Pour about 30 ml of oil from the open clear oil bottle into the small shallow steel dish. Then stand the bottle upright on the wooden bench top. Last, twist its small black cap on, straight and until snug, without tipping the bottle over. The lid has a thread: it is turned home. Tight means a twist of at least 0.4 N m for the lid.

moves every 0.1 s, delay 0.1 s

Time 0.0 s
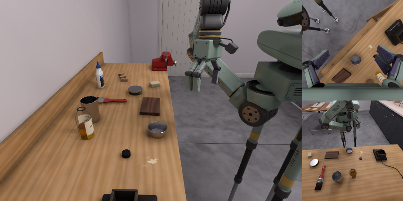C529 R544565385500599484427489432120e558557467

hold
R494501501498504500500
R485503502496510501500
R475506504494517502500
R466507506492523502500
R461508507490526503500
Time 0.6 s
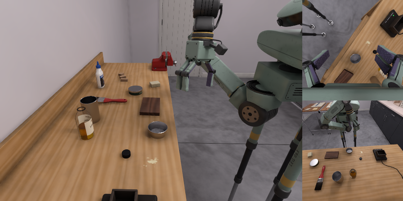C529 R534567386493597476414483453120e561560471

R460508507489527503500
R460508507489527503500
R460508507490527503500
R459508507490527504500
R460508507490527504500
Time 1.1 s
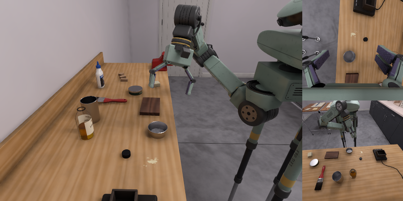C529 R512572389474590466404474505120e567564477

R460508507490527503500
R459508507490527503500e497509503
R460508507490527504500e494511502
R460508507490527504500
R460508508489527504500
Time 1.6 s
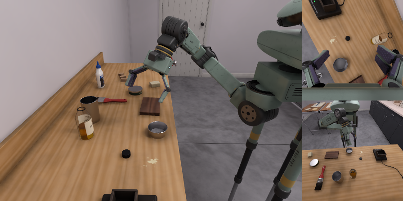C529 R490577393453582469420476556120e566566478

R460508508489527504500e491504497
R460508508490527503500e484508494
R460508507490527503500e485502491
R460508507490527504500e486498490
R460507507490528504500e479506488
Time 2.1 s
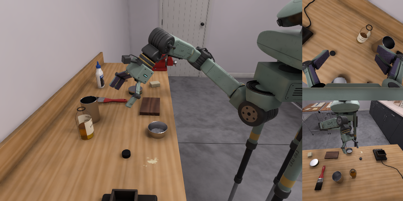C529 R468581397436575482459487591120e560567474

R465507506491524503500e478508487
R471506505493520502500
R479503504495515502500
R486502502496510502500
R491502502497506501500
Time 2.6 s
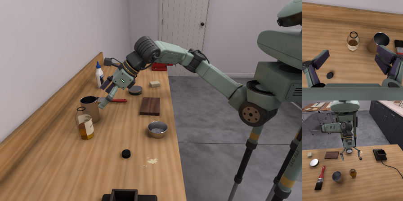C529 R453584399430571495492499600120e552568468

R496501501499503501500
R499500500
hold
hold
R494509499500501501460
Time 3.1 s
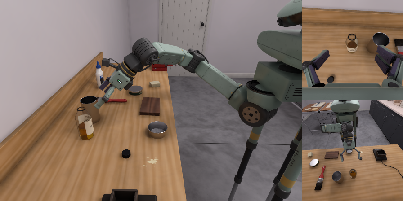C529 R452584400429571496495500600120e551568468

R488520499500501502500
R482530498500500503500
R477535499500500505500
R475537499500500505500
R474536498500500503500
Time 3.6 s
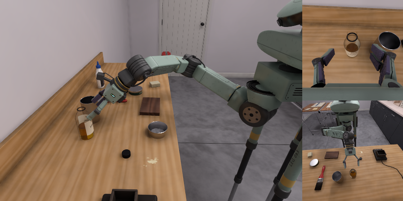C529 R442600399425566497496500600089e547577467

R476529498500500502500
R479522499
R485514500
R490509500
R495504500
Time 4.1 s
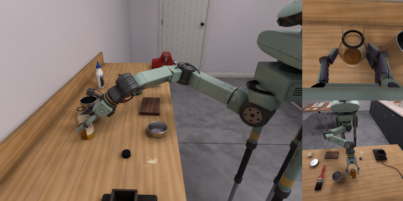C529 R432611398424565497496500600080e541584463

R497502501
hold
hold
hold
R500500500500500501473
hold
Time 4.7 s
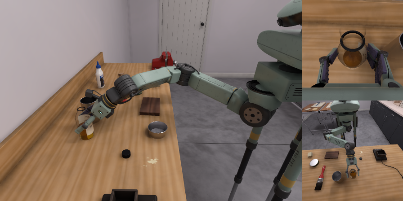C529 R431612398423564497496500600080e541584463

R500500500
hold
hold
hold
hold
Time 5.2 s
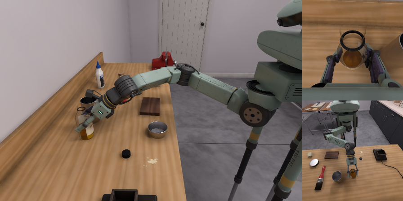C529 R431612398423564497496500600057e541584463

hold
R500500500499500500495
hold
hold
hold
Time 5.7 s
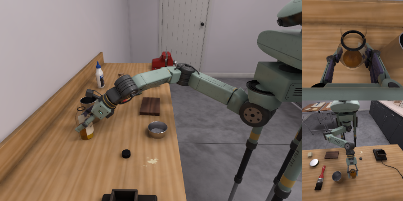C529 R431612398423564497496500600057e541584464

hold
R500493499
R500485499
R500478500
R501476500
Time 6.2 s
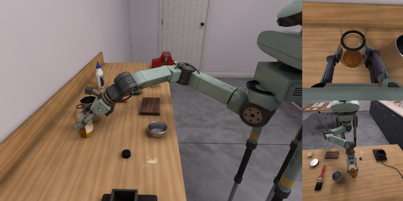C529 R431606398423564496496501600057e541582463

R500481500
R500488500
R500494500
hold
hold
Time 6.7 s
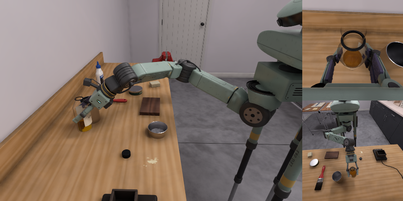C529 R431601398423564496496501600057e542579462

hold
R509492499500500499500
R519484497499500498500
R533481494496500496500
R543485492494501493500
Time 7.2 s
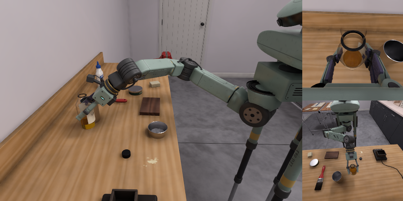C529 R439595397425566495496503600057e545576464

R548490491492500491500
R550494491490500490500
R550496492489500489500
R550497491489500488500
R552499491489500488500
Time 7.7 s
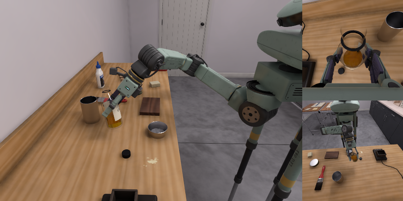C529 R467592392438577482498521598057e554575473

R552501491489500487500
R550505491488500487500
R548508492488500487500
R546511493488500487500
R544513494488500487500
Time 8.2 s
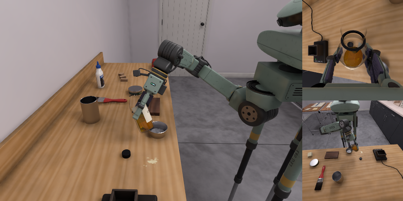C529 R494595389457583466506541591057e562581481

R542516494488500486500
R539518495488500487500e511532512
R538521495487500487500e514535512
R536521495488500487500e516535512
R531518496490500489500
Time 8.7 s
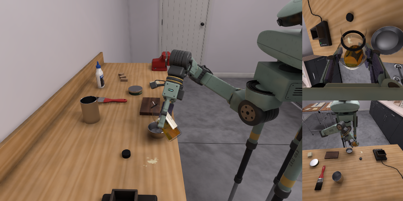C529 R515605386476582448518557580057e569597488

R524515497492500491500
R517511498494500493500
R511506499496500496500
R506503499498500498500
R504502500
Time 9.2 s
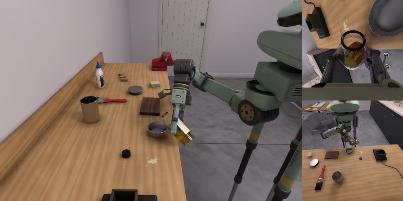C529 R524610385484578440525562575057e574606490

R501501500499499499500
hold
hold
hold
R499502502496501496500
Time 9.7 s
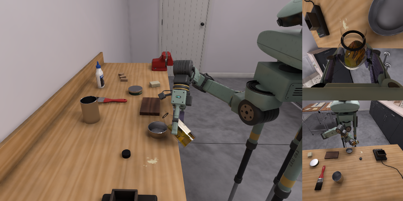C529 R524611385486578439524562574057e574607490

R498506504491501491500
R498508504489500489500
R499507502490500490500
R501505501491500491500
R502503500491500491500
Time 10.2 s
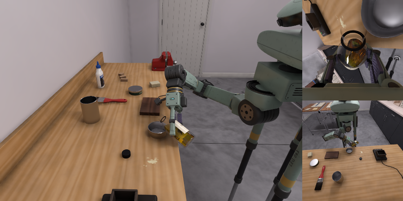C529 R523614387499568426537569563057e577619489

R501499500492500492500
R500495500493500493500
R500494500495500494500
R500495500496500495500
R500496500496500497500
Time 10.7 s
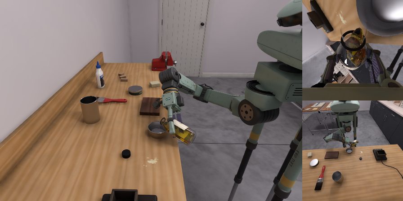C529 R524613387507558419546570554057e577624488

R500497500497500497500
R500498500498500498500
R500499500
hold
hold
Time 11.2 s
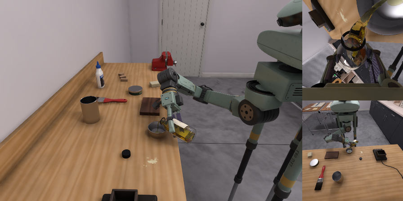C529 R524612387509555417548571552057e577626487

R500499500
hold
hold
R500499500499500499500
hold
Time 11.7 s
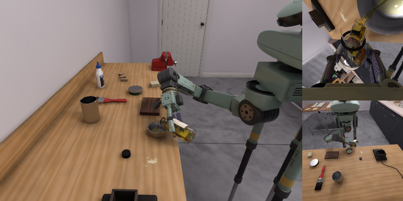C529 R524611387509555417548571552057e577626487

hold
hold
hold
hold
R500499501
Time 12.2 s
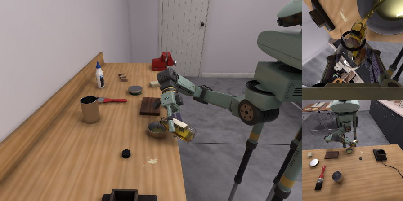C529 R524611387509555417549571552057e576626487

hold
R500499500499500499500
hold
hold
hold
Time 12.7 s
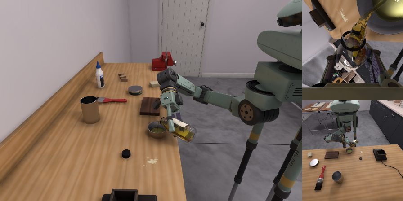C529 R524611387509554416549571551057e576626487

hold
hold
hold
R500502500502500502500
R500505500505500505500
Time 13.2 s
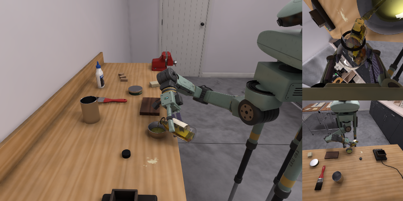C529 R524612387509555417548571552057e577626487

R501508501509500509500
R500509501511500511500
R499503500510500510500
R499497500509500509500
R500496501505500506500
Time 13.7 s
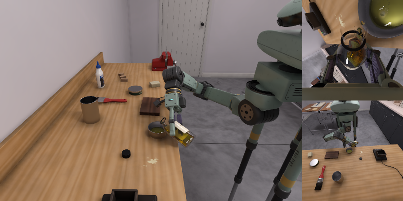C529 R523614387497569428535568564057e576618489

hold
hold
hold
hold
hold
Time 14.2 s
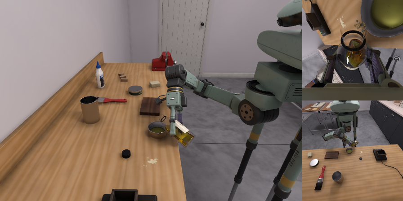C529 R523614387496570429534568565057e577617490

R495494501503499503500
R490487502506498508500
R486482504509497512500
R485481505509496513500
R484480505510496514500
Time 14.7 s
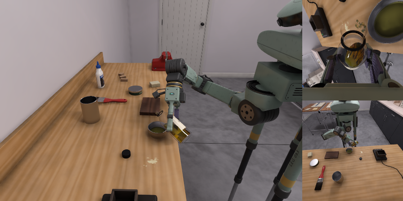C529 R518607388487576437520564574057e572607489

R483482505510496514500
R482484506510496514500
R480486507509496514500e492487496
R479488507509496514500
R478490508509496515500
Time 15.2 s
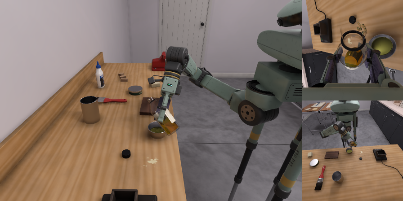C529 R507598392470581450497552585057e568597487

R477493509510496515500
R476495510510496514500
R474497511510496514500
R474499511509496514500
R473499512509496515500
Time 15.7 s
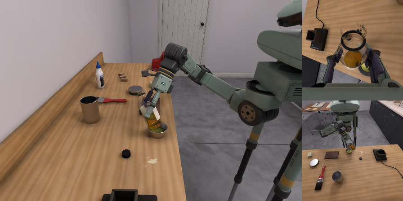C529 R493596397452578461478533592057e566593486

R473499512509497515500
R473499511509497514500
R473502511510496514500
R476511510509496514500
R480521509508497513500
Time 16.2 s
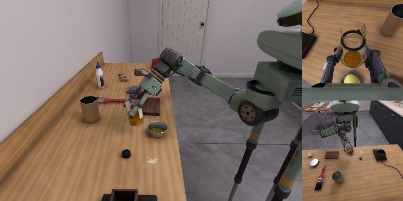C529 R478598402434569470465508593057e567596486

R490526505505498508500
R498528502503499503500
R501523500501500501500
R500516500
R500509500500500500500
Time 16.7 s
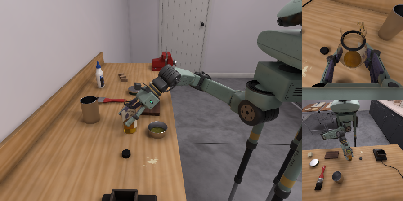C529 R476611404429565472463500593057e570605488

R501505500
hold
R500501501
hold
hold
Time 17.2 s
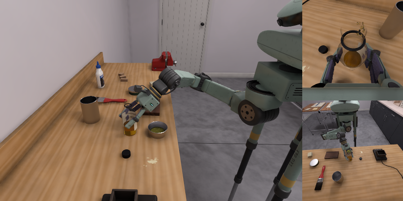C529 R476612404429564472463500593057e570606488

R500500500
hold
hold
hold
R500500500500500500527
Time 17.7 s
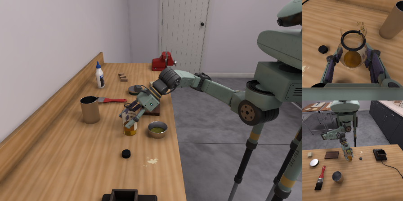C529 R476612404429564472463500593057e570606488

hold
hold
hold
hold
hold
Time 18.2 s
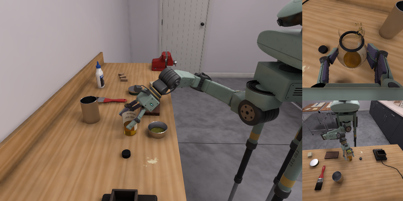C529 R476612404429564472463500593084e570606488

hold
hold
R500496500
R500484500
R500470500
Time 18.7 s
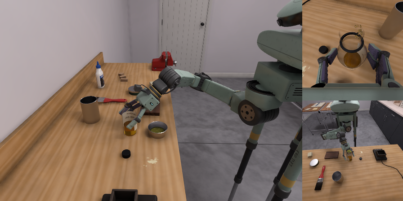C529 R476609404429564472463500593084e570604488

R500458500
R500451499501499499500
R500448494504497497500
R500458488508493493500
R499477479514488488500
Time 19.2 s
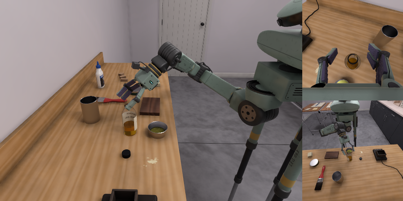C529 R476584401434570473458496591084e563585482

R499495472518485484500
R500506468519483483500
R501514469518482483500
R501525469516482482500
R500535468515482481500
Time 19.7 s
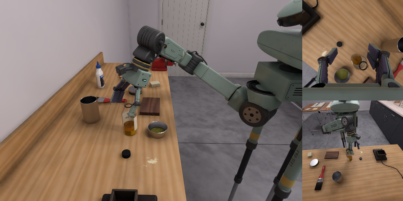C529 R476589385467593485429487569084e545569461

R500541468514481481500
R500541472511483484500
R500536482507487488500
R501529491505491491500
R501521496503495494500
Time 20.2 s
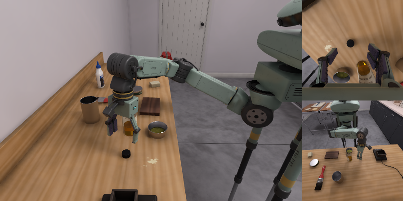C529 R477609373497600499410498544084e531573442

R500513498501497498500
R500507500500498499500
R500504501
hold
hold
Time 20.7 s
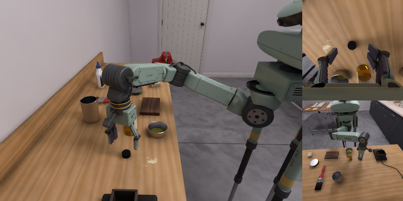C529 R477613372500600500409500541084e530575442

hold
R501506500500500500460
R501513500e498508502
R501519500501501500500e498511503
R502522500e499512505
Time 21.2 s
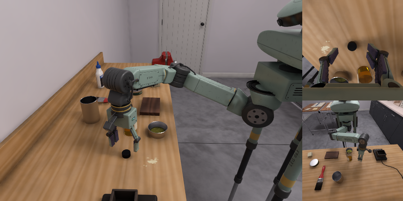C529 R477618372500600500409500542073e530578442

R501520500
R500513500
R500508500
R500504500
R500502500
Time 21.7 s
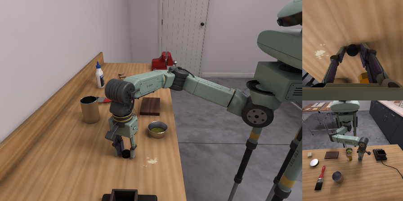C529 R478625372500600500409500542044e529582444

hold
hold
hold
R500500500500500500460
R500500500500500500460
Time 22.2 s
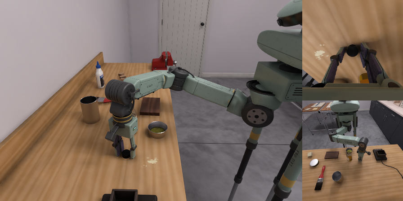C529 R478625372500600500409500542044e529582444

R500500500500500500460
R500500500500500500460
hold
hold
hold
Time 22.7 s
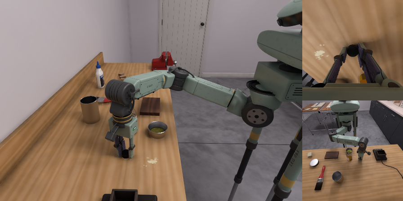C529 R478625372500600500409500542030e529582444

hold
hold
hold
R500488500499496500500
R501474501499491500500e504481498
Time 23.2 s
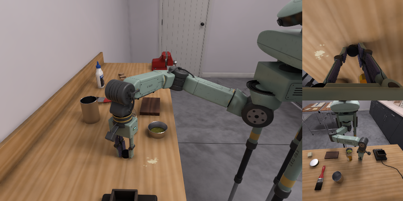C529 R478623372500600500408500540029e530581444

R501460501500485501500e506470494
R500453500500480501500e505472490
R500451499500476500500
R500450500500472500500
R500449502501469500500
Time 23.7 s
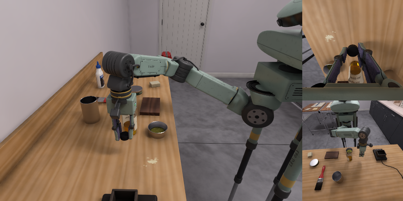C529 R478598373499600499400499500029e532568439

R500452507501469500500
R500462522500467500500
R501474537500466500500e512489515
R501489547500470500500e516492526
R501498548501474500500e517497529
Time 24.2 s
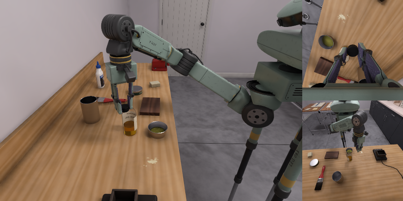C529 R478580387499600499417499444029e537560442

R501502543501479500500e514501526
R501503533500485499500e510502519
R501503524500489499500
R500502515501493500500
R500501508501496500500
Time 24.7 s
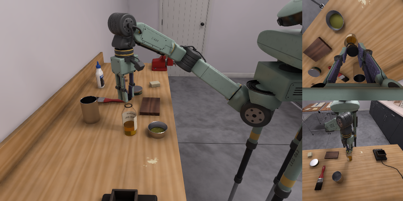C529 R478581404500600500436500423029e542562452

R500501504
hold
hold
R500500500
hold
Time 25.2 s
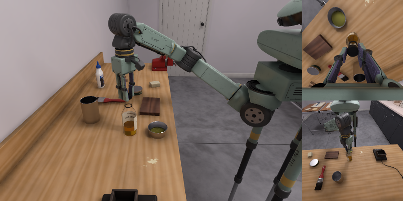C529 R478582405500600500437500422029e542562453

hold
R500501499
R501503499
R501505498
R500506499
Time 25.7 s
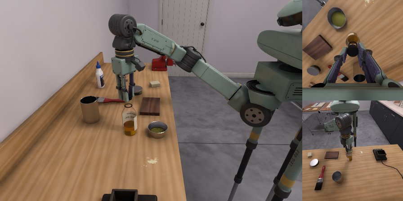C529 R478583404500600500437500422029e542562453

R500506500
R500506501
R500505500
R500505499
R500505500
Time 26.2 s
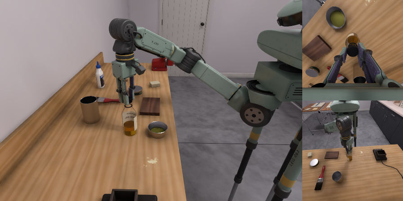C529 R478586404500600500437500422029e542564454

R500505500
R500505500
R500506500
R500505500
R500500500
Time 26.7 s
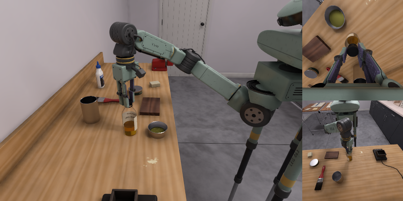C529 R478588404500600500437500422029e542565455

hold
hold
hold
hold
hold
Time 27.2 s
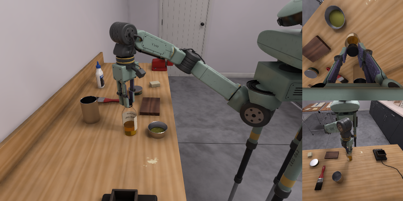C529 R478588404500600500437500422029e542565455

R500502500500505500500
R500505500500512500500
R500506500500524500500
R499507500499535500500
R499507500499544500500
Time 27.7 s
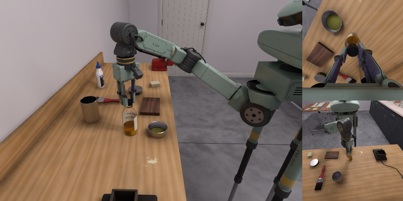C529 R478588404499600500415499448029e544563455

R499507500499548499500
R499507500499551500500
R499507500499551500500
R498507500499551500500
R498507500499550500500
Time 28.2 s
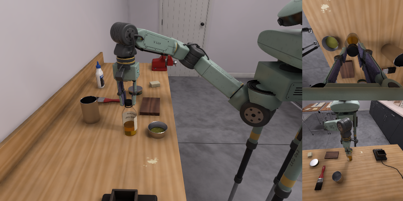C529 R478588404500600500407500537029e547558455

R498507500500550500500
R498507500500552500500e502500502
R498507501499550500500e501502503
R498507501499550500500e500505504
R499507501500551501500e501503504
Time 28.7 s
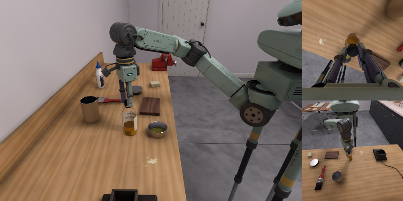C529 R478588404500600500475500597029e548556454

R498507501500551500500e500503503
R498507501500551500500e500503503
R498507501500551500500e501501502
R499507501500551500500e501504504
R499507502500551500500e502502503
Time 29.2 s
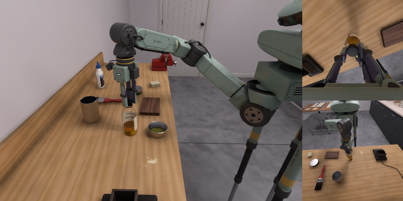C529 R478589404500600500563500577029e548556454

R498507502500551500500e500504503
R499507502500551500500e500503503
R499507501500551500500e502499502
R499507501500550500500e500502503
R499507501500541500500e500503503
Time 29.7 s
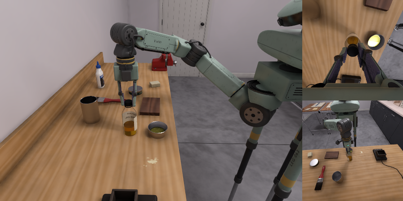C529 R478589404499600499600501494029e548556455

R499507501500530499500
R499507501500517500500
R499507501500506500500
hold
hold
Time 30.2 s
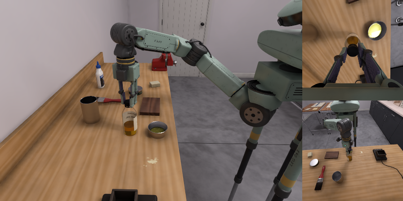C529 R478589404500600500594500467029e548555454

R499504500500500500510
R500501500
hold
R501497501500498500500
R500493500500486500500
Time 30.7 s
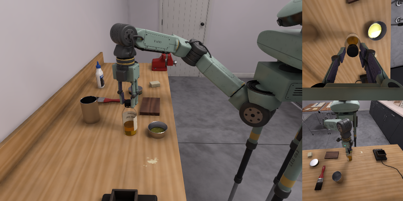C529 R478589405500600500595500468040e549555455

R499489500500473500500
R500489500500468500500
R500491500500469500500
R500495500500480500500
hold
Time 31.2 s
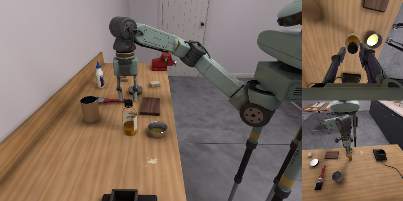C529 R478584404500600499599500516040e547556453

hold
R500500499501500500479
R500500498
R501500498
hold
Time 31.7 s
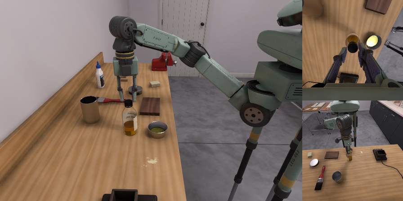C529 R478584404500600500598500517024e547556453

R500503500
R499506500
R499508500
R499508500
R498511500500501500500
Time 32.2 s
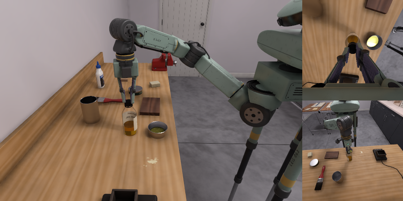C529 R478585404499600500599500517019e546557453

R497515500500502500500
R497518500500505500500
R496520500500508499500
R496521501500511499500
R496521501500512499500
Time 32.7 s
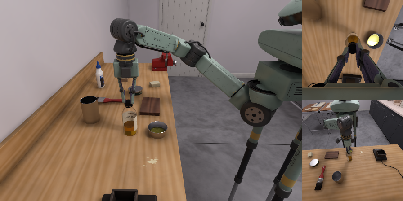C529 R478585404499600501600501507019e547556453

R496521501500508499500
hold
R497521501500502499500
hold
hold
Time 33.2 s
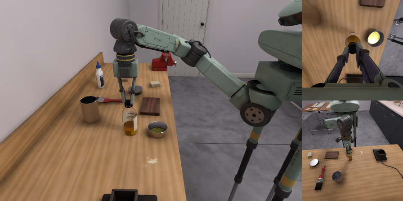C529 R478585404499600500600501501019e547556453

R496522501500503499500
R496524501500505499500
R496525501500508499500
R496526501500511499500
R496526501500513499500
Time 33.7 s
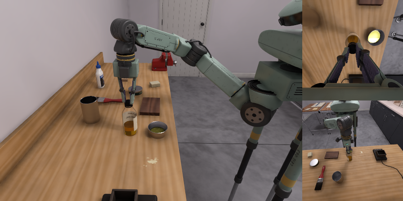C529 R478585404499600500600501491019e547555453

R495526501500514499500
R495526501500513499500
R495526502500511499500
R495526502500508499500e498510508
R495526502500506499500
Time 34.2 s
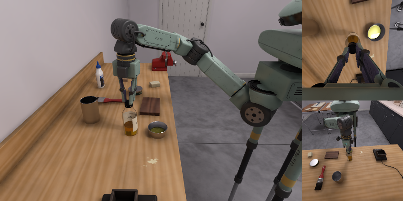C529 R478585404498600500596502474019e548554453

hold
R495526502500503499500
hold
hold
R496518502501502499504
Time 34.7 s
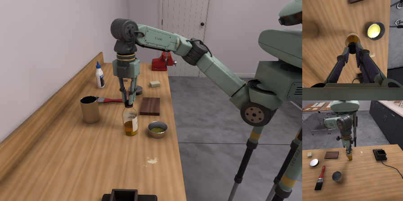C529 R479585404499600500596501472019e548554453

R498509502
R499499501
R500490501
R501489500
hold
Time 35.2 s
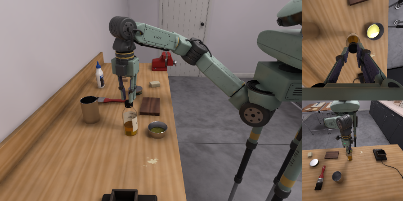C529 R478582404500600501595501470023e548552452

R500500500
hold
R500499500500500501540
R501492500500500505540
R503486500500500509540
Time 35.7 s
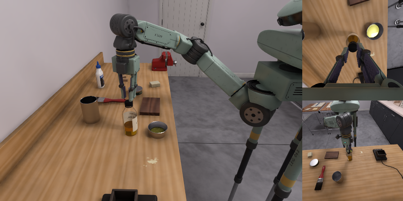C529 R478581404496600501595504470027e550551453

R508484500500500513540e516501518
R512484500500500517540e519506525
R514485501499500518540e519510528
R516485500499500518533e519510526
R513488500500500514500e517505518
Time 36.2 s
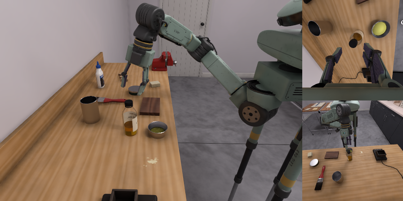C529 R485572404466594499590532470069e560554465

R508492500500500510500
R504496500500500505500
hold
hold
hold
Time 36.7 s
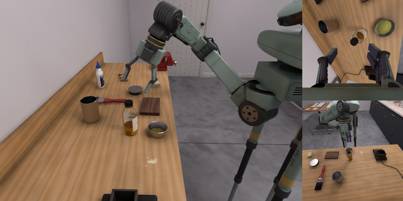C529 R487569404457590500586540470084e564554468

hold
hold
hold
hold
hold
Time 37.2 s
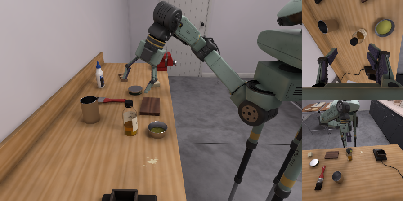C529 R487569404458591499586540470084e563554468

hold
hold
hold
hold
hold
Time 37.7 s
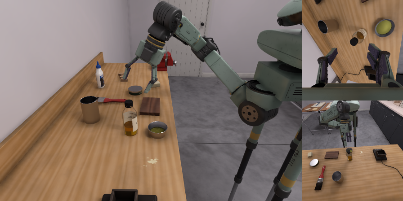C529 R487569404458591499586540470084e563554468

hold
hold
hold
hold
hold
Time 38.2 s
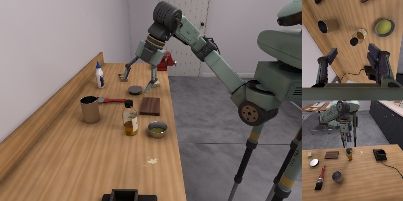C529 R487569404458591499586540470084e563554468

done
